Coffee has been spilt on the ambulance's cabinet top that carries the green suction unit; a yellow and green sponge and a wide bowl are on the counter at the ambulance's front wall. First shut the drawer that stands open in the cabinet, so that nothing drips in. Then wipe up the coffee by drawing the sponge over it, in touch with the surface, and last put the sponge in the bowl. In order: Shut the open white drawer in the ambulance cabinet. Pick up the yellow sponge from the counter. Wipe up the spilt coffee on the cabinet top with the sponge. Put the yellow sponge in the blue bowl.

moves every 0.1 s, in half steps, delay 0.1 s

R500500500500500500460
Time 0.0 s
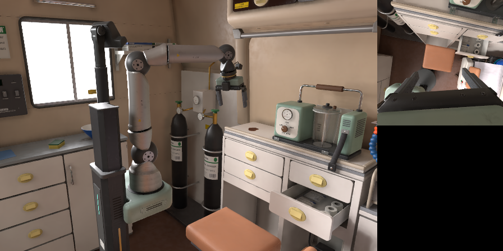C515 R548558551519597516580494440110e448510526

R502512501505498503460
R506532502511494509460
R513554501516490515460
R517568504524488518460
R518574502529488518470
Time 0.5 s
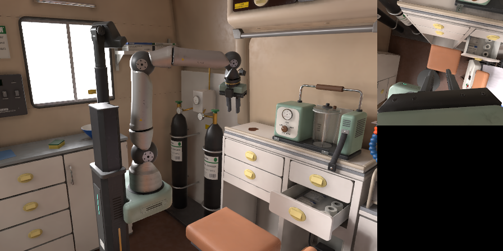C515 R549565551512596524583504444030e453510528

R519576500529488518500
R522578500531492515500
R524580496533496511500
R529582492533500507500
R534586488534504503500
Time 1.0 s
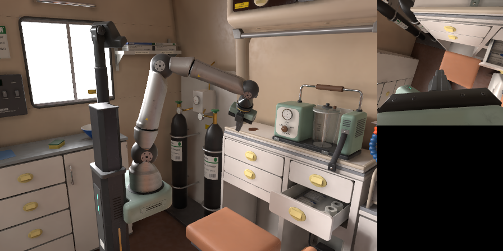C515 R556588551493584554584534458000e472513533

R537586483534508498500
R541586476531514492500
R543588470527518487500
R544586464521522482500
R544584457515526481500
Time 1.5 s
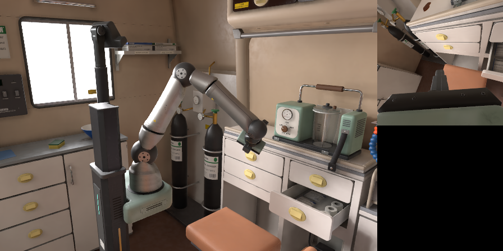C515 R567613545506565576582540460000e495521532

R540582452508528479500
R539580446501528477500
R535576444496528476500
R529572443491526477500
R524570440485526479500
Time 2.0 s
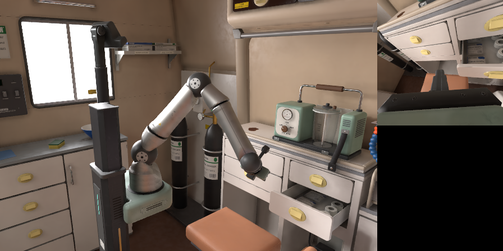C515 R577633532535557574577527442000e509531525

R522566438484526480500
R520562442483524482500
R515550450485520483500
R510536461487516487500
R508522477493510493500
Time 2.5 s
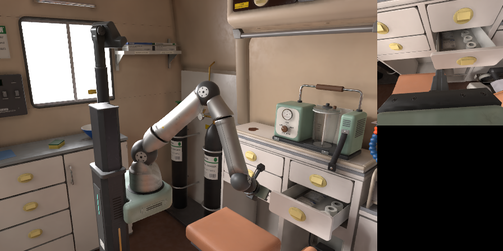C515 R583651515562557554564503423000e517539519

R503510492
hold
hold
R502502501
R515520507
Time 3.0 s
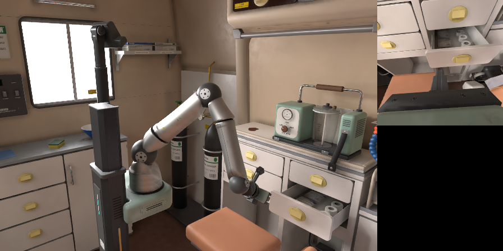C515 R584653513565557551562500421000e519541518

R532540513
R548558521
R555566525
R559558530
R558538535e532544525
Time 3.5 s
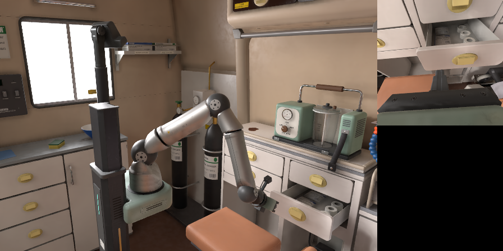C515 R595667518564557551562501421000e527551519

R558520539
R557508541
R554500541
R558500546
R558500546
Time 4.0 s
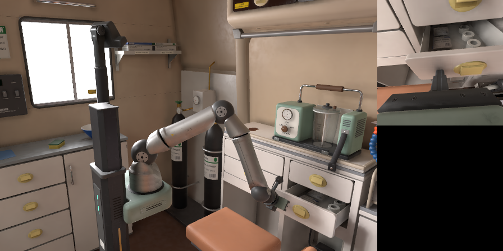C515 R611670529564557551562500421000e533559525

R557500545
R557500545
R555500544
R547500537
R539498532
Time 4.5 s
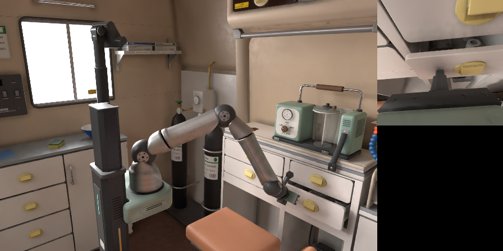C515 R626671541564557551562500421000e536565531

R533498526
R528498523
R516500512
hold
hold
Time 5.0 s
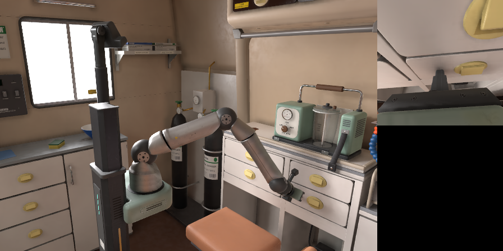C515 R633670547564557551562500421000e538569534

hold
R476492485
R452482472e483464496
R433470460
R425462462
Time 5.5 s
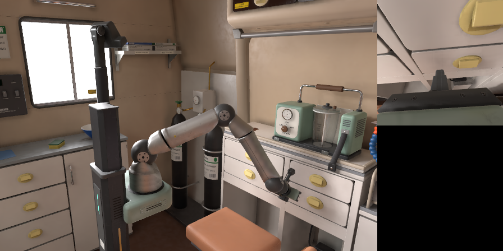C515 R627668544565557551562500421000e536564533

R430446472499498502500
R443434492499494502500
R458422511499494502500
R467410522499494502540
R471402527499492502540
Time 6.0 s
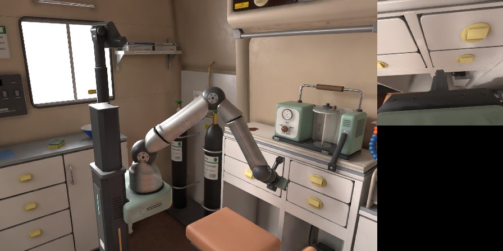C515 R610650540563558552564500423000e524546531

R471402527499492502540
R470402528499492502540
R470404528499492502540
R470404528499492502534
R470402528499492502500
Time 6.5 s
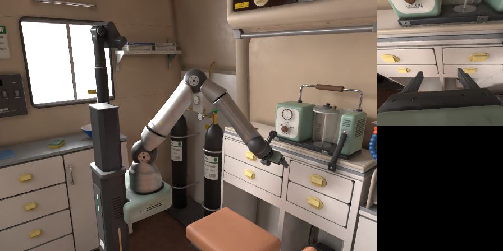C515 R601623547558559556569500428101e505528534

R470406528499494502500
R474412526499494502500
R480430520499494502500
R485450512
R493472507500498500500
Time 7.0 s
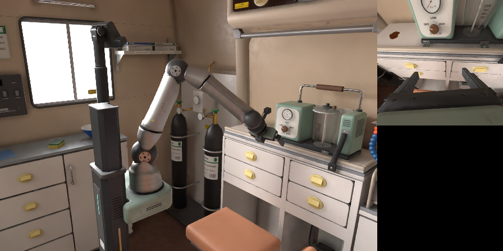C515 R594600554554561558573500432110e487518534

R498492503
hold
hold
hold
B500500503
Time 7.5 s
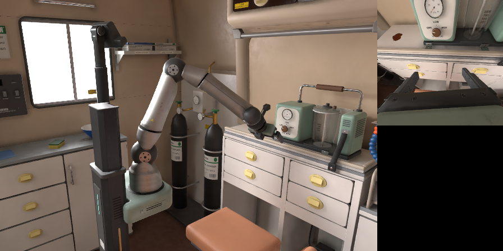C515 R594598554554561558573500432110e485517534

B500500509
B500500516
B500500522
B500500527
B500500533
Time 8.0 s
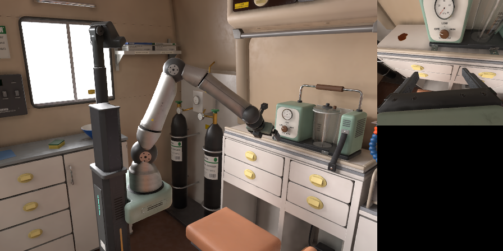C515 R592598563551561561577500436110e484517536

B500500540
B500500545
B500500550
B500500555
B500500560
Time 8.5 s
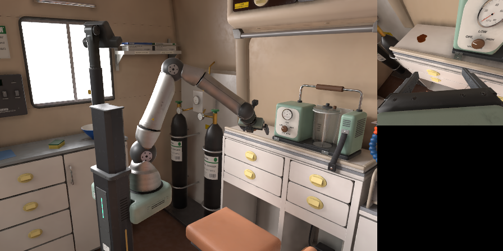C515 R585598584541561568586500448110e482517543

B500500564
B500500568
B500500572
B500500574
B500500577
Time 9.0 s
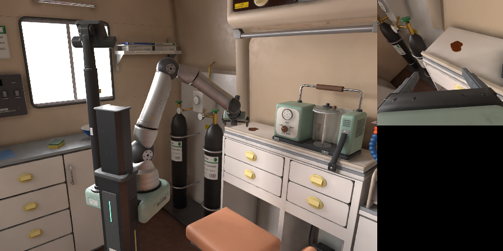C515 R562598622521561577597500474110e476517552

B500500580
B500500581
B500500582
B500500583
B500500583
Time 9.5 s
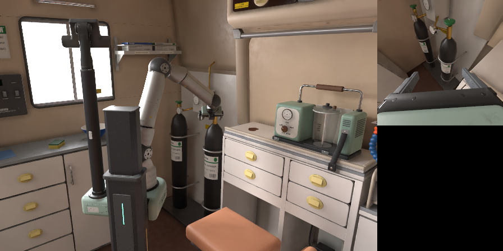C515 R526598654496561579600500505110e466517561

B500500583
B500500583
B500500582
B500500579
B500500577
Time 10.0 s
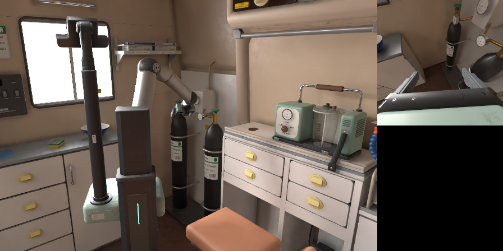C515 R481598674471561574593500536110e453517567

B500500575
B500500572
B500500569
B500500565
B500500560
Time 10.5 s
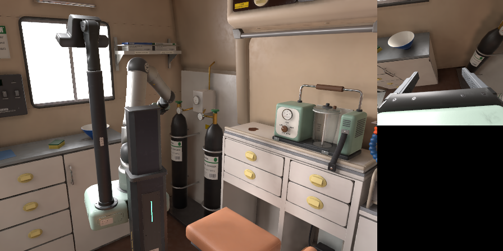C515 R438598679452561563579500561110e440517568

B500500555
B500500551
B500500546
B500500540
B500500534
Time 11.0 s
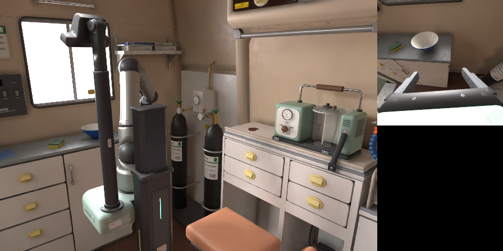C515 R407598675440561552566500575110e431517567

B500500529
B500500523
B500500516
B500500510
hold
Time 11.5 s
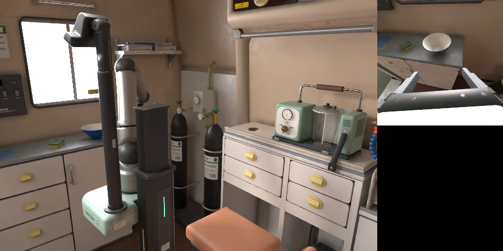C515 R394598671436561547559500581110e427517565

hold
hold
R474508500500494500500
R445514501500488500500
R421520502500484500500
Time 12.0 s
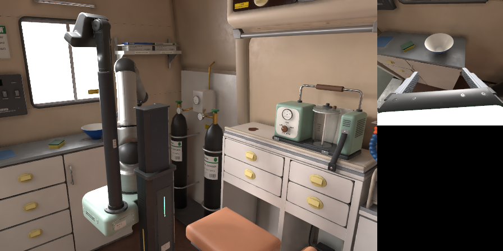C515 R390599671434561544556500583110e426518566

R407518500500482500500
R397514498500480500500
R395508497502480501500
R398504497501480503500
R398502497499480502500
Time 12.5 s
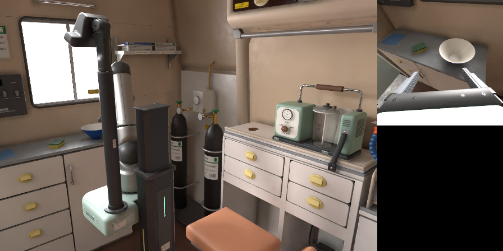C515 R363603671427560532540500592110e419522573

R396500496500480500500
R397500494502482501500
R397508494501482503500
R401516496501482503500
R402528497501484503500
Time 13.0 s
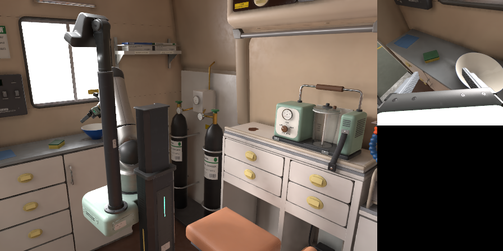C515 R337603669422560519524500597110e409529581

R404536494501484503500
R408542496501484503500
R409544497501486503500
R414546498501486503500
R421544495501486503500
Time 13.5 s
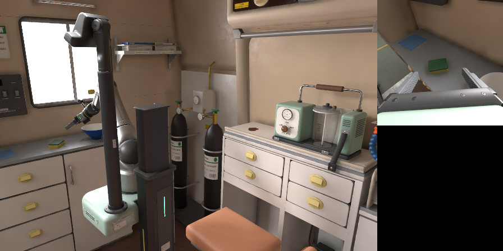C515 R308615668419558506507500600110e396542591

R438536496501490503500
R456526498501494503500
R477514499
hold
hold
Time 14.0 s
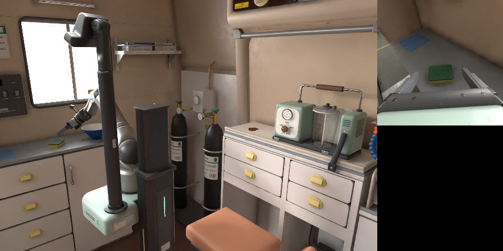C515 R296622667418557500500500600110e388554596

hold
R486520500
R468540499
R458554499
R458556499
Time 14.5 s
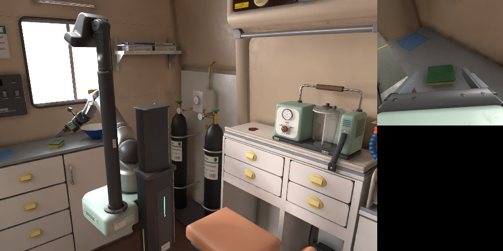C515 R291628667418557500500500600110e386558597

R462556500
R469548500
R478540500
R483538501
R490522501
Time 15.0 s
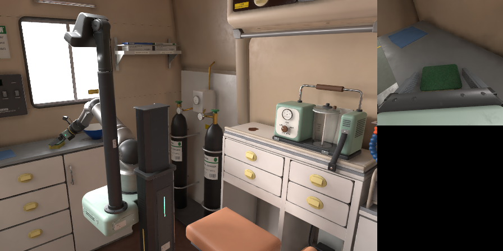C515 R283641667418557500500500600110e380570601

hold
hold
hold
R500500500500500500468
hold
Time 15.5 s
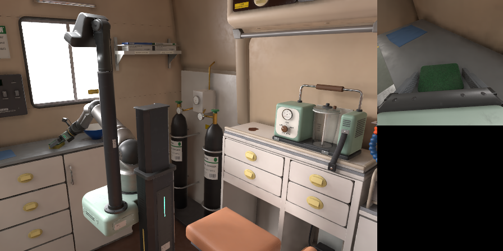C515 R282643667418557500500500600110e379572601

hold
hold
R503498499
R507480500
R512458500
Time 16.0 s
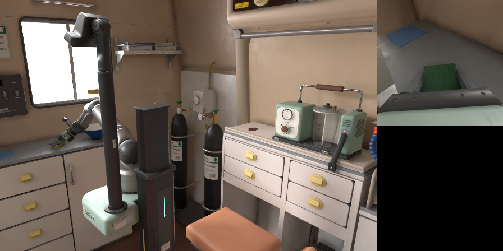C515 R282642667418557500500500600079e379572601

R516436501e506458483
R519428500
R515438498
R512458500
R504478500
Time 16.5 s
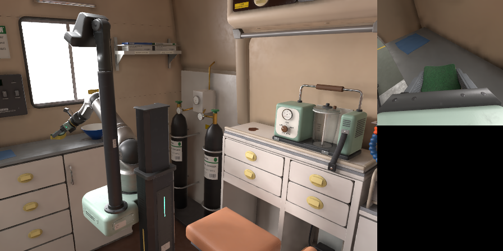C515 R286626667418557500500500600079e382561597

hold
R500500500
hold
R504496500
R523484501500504500500
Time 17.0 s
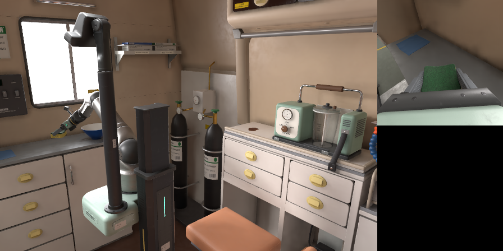C515 R287625667418557500500500600079e383560597

R547466501501510498500
R571452500499514497500
R584444501499518497500
R591442503499518497500
R590442500499518497500
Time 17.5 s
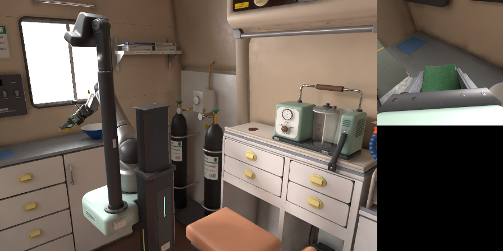C515 R304613668419558510513500599079e391545591

R594444501499520497500
R594446501499520497500
R596452502499520497500
R598456503499520497500
R603462502499522497500
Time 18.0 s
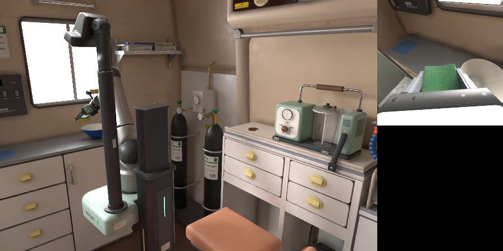C515 R330598668424559525531500595079e405528578

R604472500497522498500
R608484502497524498500
R609494503499524497500
R609498500499524497500
R610498501499526497500
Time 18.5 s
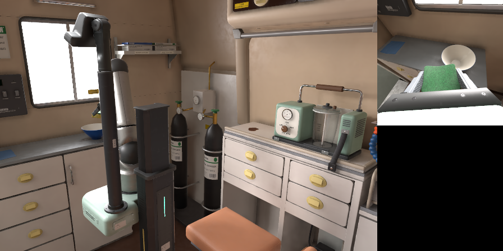C515 R360593668432561541552500586079e417519566

R610500501499528497500
R610500501498528499500
R610500501498526499500
R612500502498528499500
R612500500498528499500
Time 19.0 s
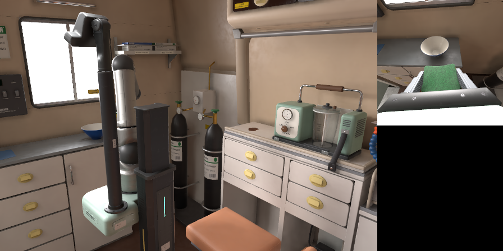C515 R391593669446562556572500569079e426514557

R612500500501528498500
R613502501501530498500
R613502501498530499500
R613500501498530499500
R613500501500530500500
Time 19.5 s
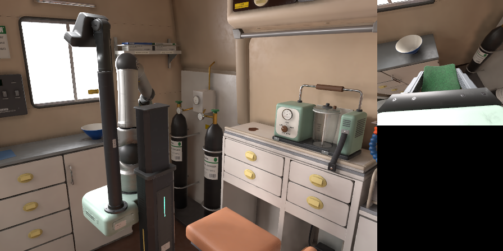C515 R422593669464563569589500546079e432512550

R612500500500530500500
R614500499500530500500
R613500498500530500500
R613500498500530500500
R614500499501530498500
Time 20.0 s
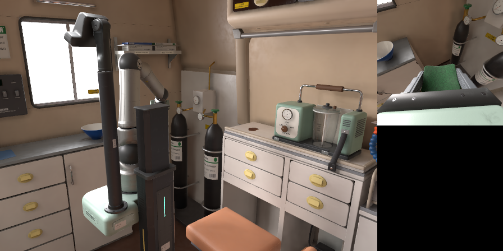C515 R454593669485563576598501519079e435512550

R614500499501530498500
R614500496503530499500
R614500496503530499500
R614500496500530500500
R614500496500528500500
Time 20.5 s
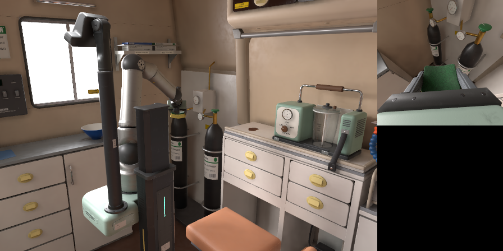C515 R486593668507561579600500491079e437513555

R614498496503528499500
R614500496504528498500
R612500495502528497500
R615502495501528498500
R612504495503526499500e518528557
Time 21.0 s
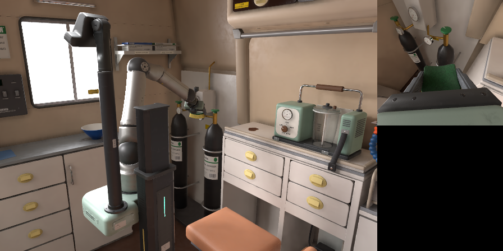C515 R517593667528560575594500465079e441517566

R612506495503526499500
R612508495504526498500
R613510494504526498500
R609510493502524497500
R600508495501522498500
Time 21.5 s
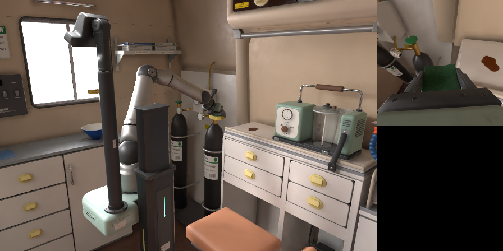C515 R548595666546558567582500443079e449526582

R583508496501520498500
R559506497501514498500
R527502498
R508500498501502498500
hold
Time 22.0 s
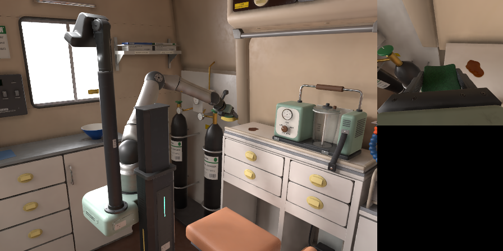C515 R565597665555557561575500434079e456534591

hold
hold
hold
R499500502
hold
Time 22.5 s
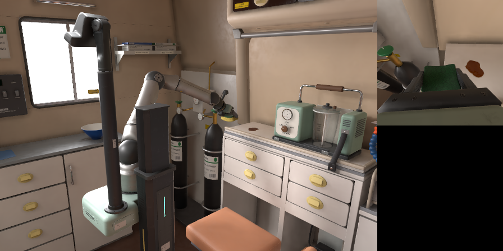C515 R565597665555557561575500433079e456534591

R499500502
hold
hold
hold
R524508511
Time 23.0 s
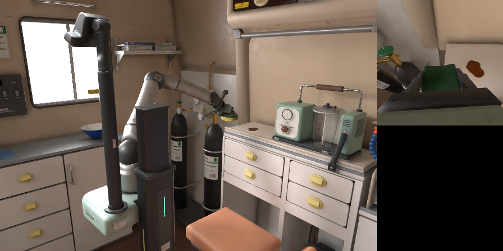C515 R565597666555557561575500433079e456534591

R552520523
R576530534
R583532536
R578534530
R562534522
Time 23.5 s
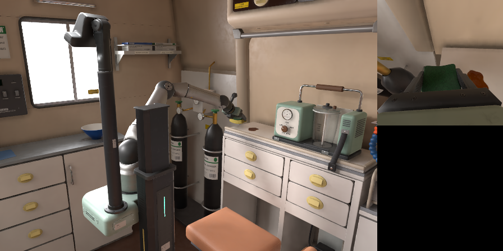C515 R581603673555557561575500433079e468547599

R543534511
R533534497
R531522477
R536510459e525504487
R540506447e527502484
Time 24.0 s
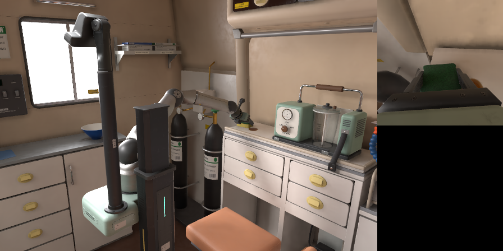C515 R592611673555556562575500434079e479557600

R543504444e529502480
R544504442
R544504442
R543504444
R538504444
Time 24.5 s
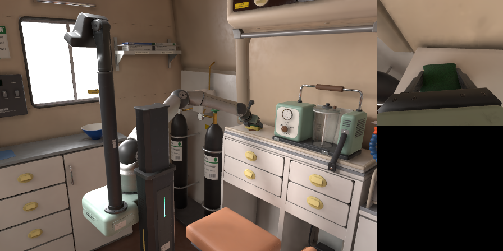C515 R604611658555556562575500433079e487558595

R514504448
R488502452
R464502468
R452504491
R451504521
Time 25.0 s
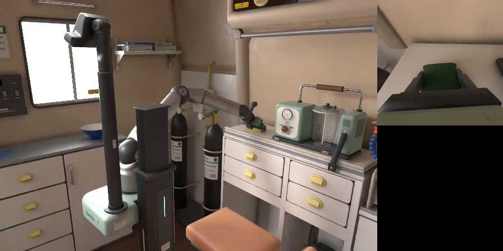C515 R602611647555556562575500433079e487552590

R455504545499500502500e464492522
R456502555
R455502557
R457498553
R455492552
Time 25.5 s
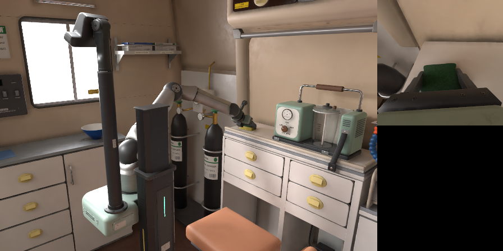C515 R591611658555557561574500433079e478548594

R450474542
R443456526
R430450513
R421454505
R431464501
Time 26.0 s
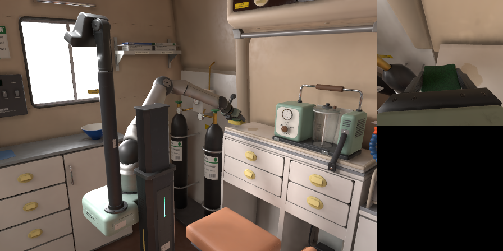C515 R574602666555557561574500433079e466541594

R449474498
R474488500
hold
hold
R500500500
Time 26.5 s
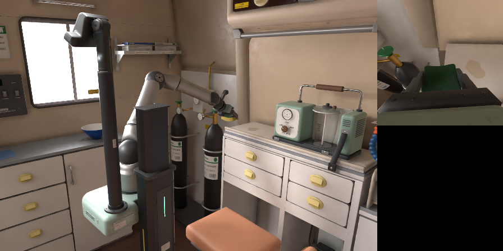C515 R565597666555557561574500433079e457534590

R494500501
R471500505499494502500
R441500510499488502500e472482485
R416498513499484502500
R399500517497482501500
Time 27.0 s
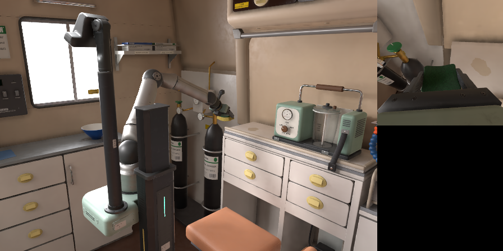C515 R556597667551558564578500438079e454532588

R394498518496480502500
R391500519496480502500
R391500519496480502500
R391500519496478502500
R394502521496478502500
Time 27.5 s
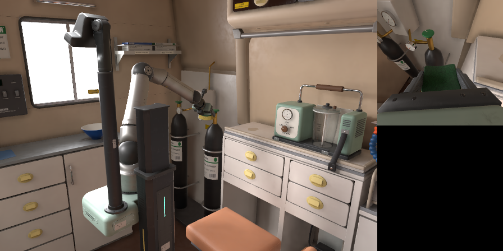C515 R526596672537560571589500454079e443523578

R393502522499480502500
R392500524499478502500
R392500524497478501500
R393502527497478501500
R392502529497478501500
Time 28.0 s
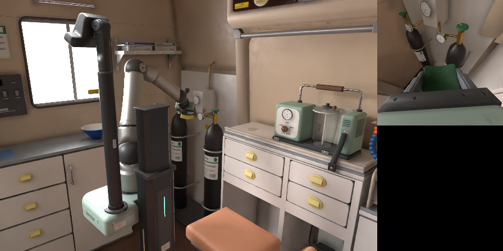C515 R496597678522562575596500473079e437519570

R395500528499478502500
R393500527499476502500
R393500522497476501500
R391500519497478501500
R392500514499478502500
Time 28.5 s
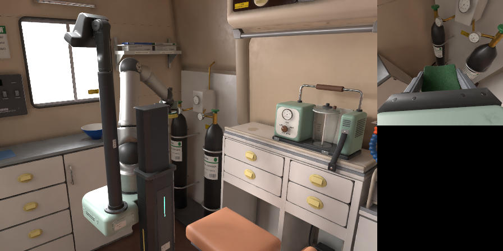C515 R466597685505564577600500494079e432518567

R391500511499478502500
R389500508498476499500
R391500504498476499500
R390500501499478502500
R390500501499478502500
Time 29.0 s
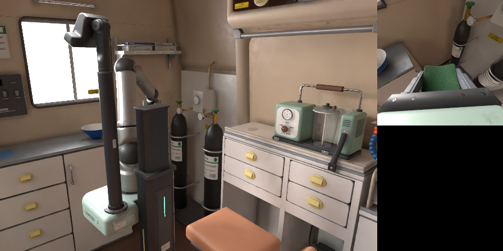C515 R436597687488565575599500516079e427517565

R390500501498478499500
R391500504498478499500
R390498509500478500500
R391500511500478500500
R392504514500480500500
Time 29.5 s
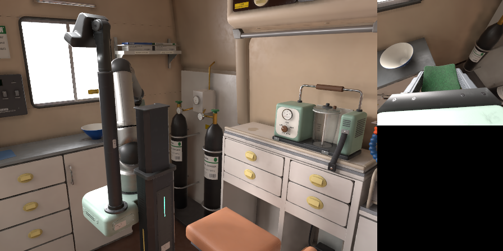C515 R405597689473565571593500536079e421518565

R392508514499480502500
R393512512501480503500
R394516513502480501500
R394518513500480500500
R394520513500480500500
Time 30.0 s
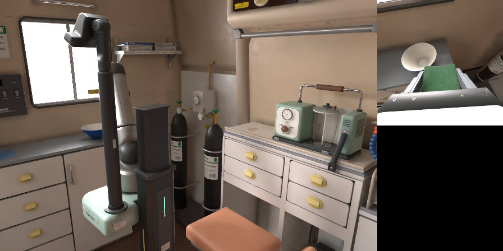C515 R375600692459565564585500553079e413523572

R400522512502482501500
R405522511502482501500
R424516508502486501500
R446512506502490501500
R472506503
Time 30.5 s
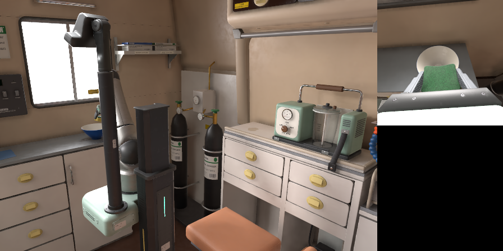C515 R352605695450565557576500565079e403531581

R492502502
hold
hold
hold
hold
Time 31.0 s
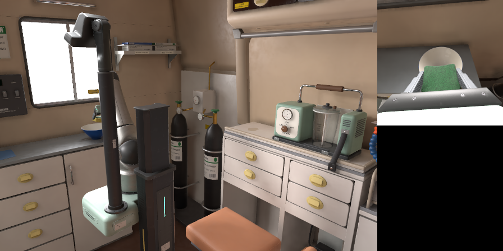C515 R349606695449565557574500567079e402532582

R501500498
hold
hold
hold
R487514513497500498500
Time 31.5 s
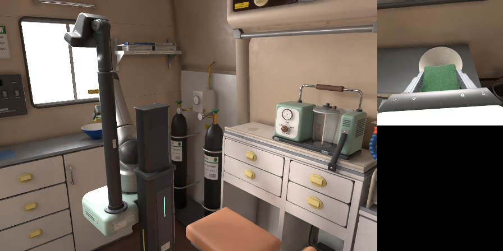C515 R349606695449565557574500567079e402532582

R475530529494500494500
R462546542491500492500
R458552547491500492500
R457556549491500492500
R463552543493500493500
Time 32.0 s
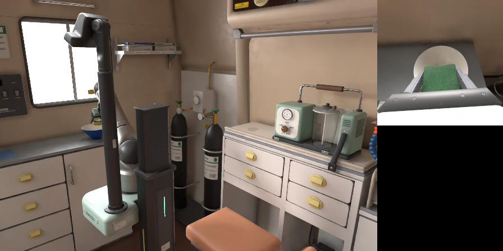C515 R340617705453572552574500567079e392544590

R473546528496500495500
R482542517
R491540511500500500500
R495540508
R496538507
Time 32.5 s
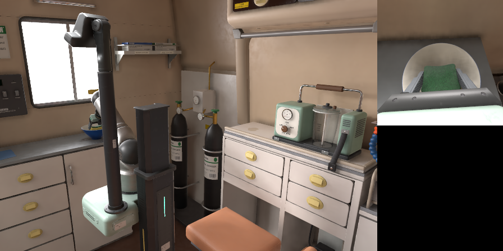C515 R334629711456575549574500567079e386559598

R495532504500500500500
R499520502
hold
hold
R500500500
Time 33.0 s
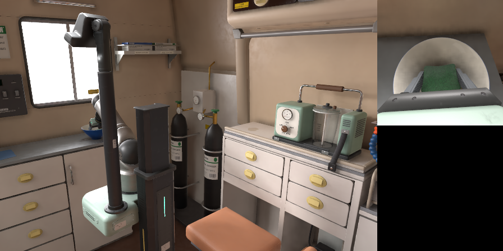C515 R334635712456575549574500567079e385563600

R500500500500500500522
hold
hold
hold
R501496498
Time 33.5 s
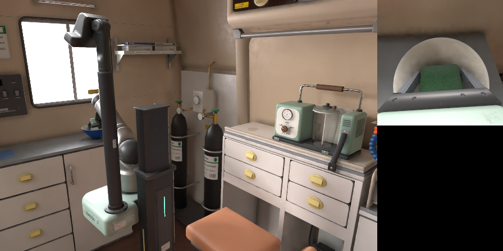C515 R334635712456575549574500567101e385563600

R509478489
R518456478500500500509
R530438467502500501500
R537428460503500502500
R543424451504500505500e532418447
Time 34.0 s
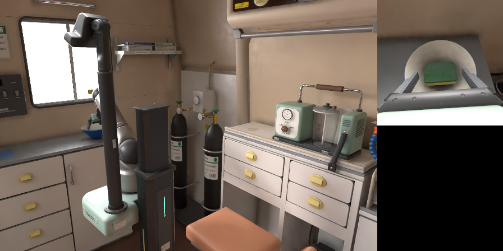C515 R339624706455574550574500567110e388554596

R543428447507500507500
R545434448509500508500
R545438451509500508500
R535452460507500507500
R525468471506500506500
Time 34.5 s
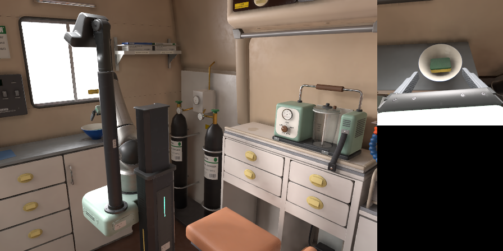C515 R351605692450566556574500567110e401532581

R514484485
hold
hold
hold
hold
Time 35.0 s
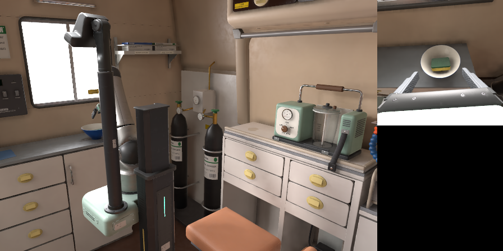C515 R354602689449564557574500567110e406527577

hold
hold
hold
hold
hold
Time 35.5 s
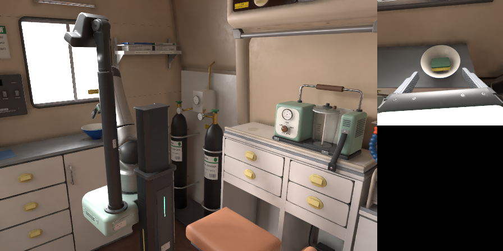C515 R353602690449564557574500567110e406527577

hold
hold
hold
hold
hold
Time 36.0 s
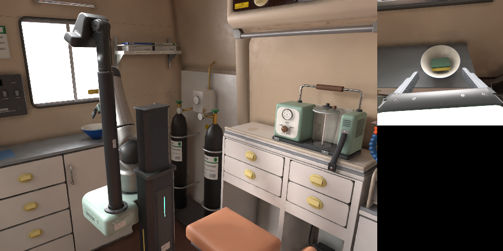C515 R353602690449564557574500567110e406527577

hold
hold
hold
hold
hold
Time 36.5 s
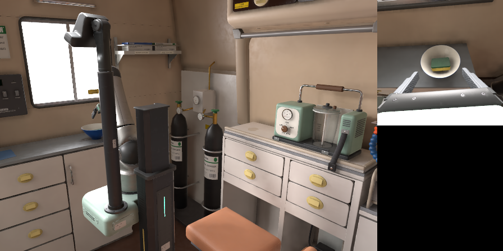C515 R353602690449564557574500567110e406527577

done
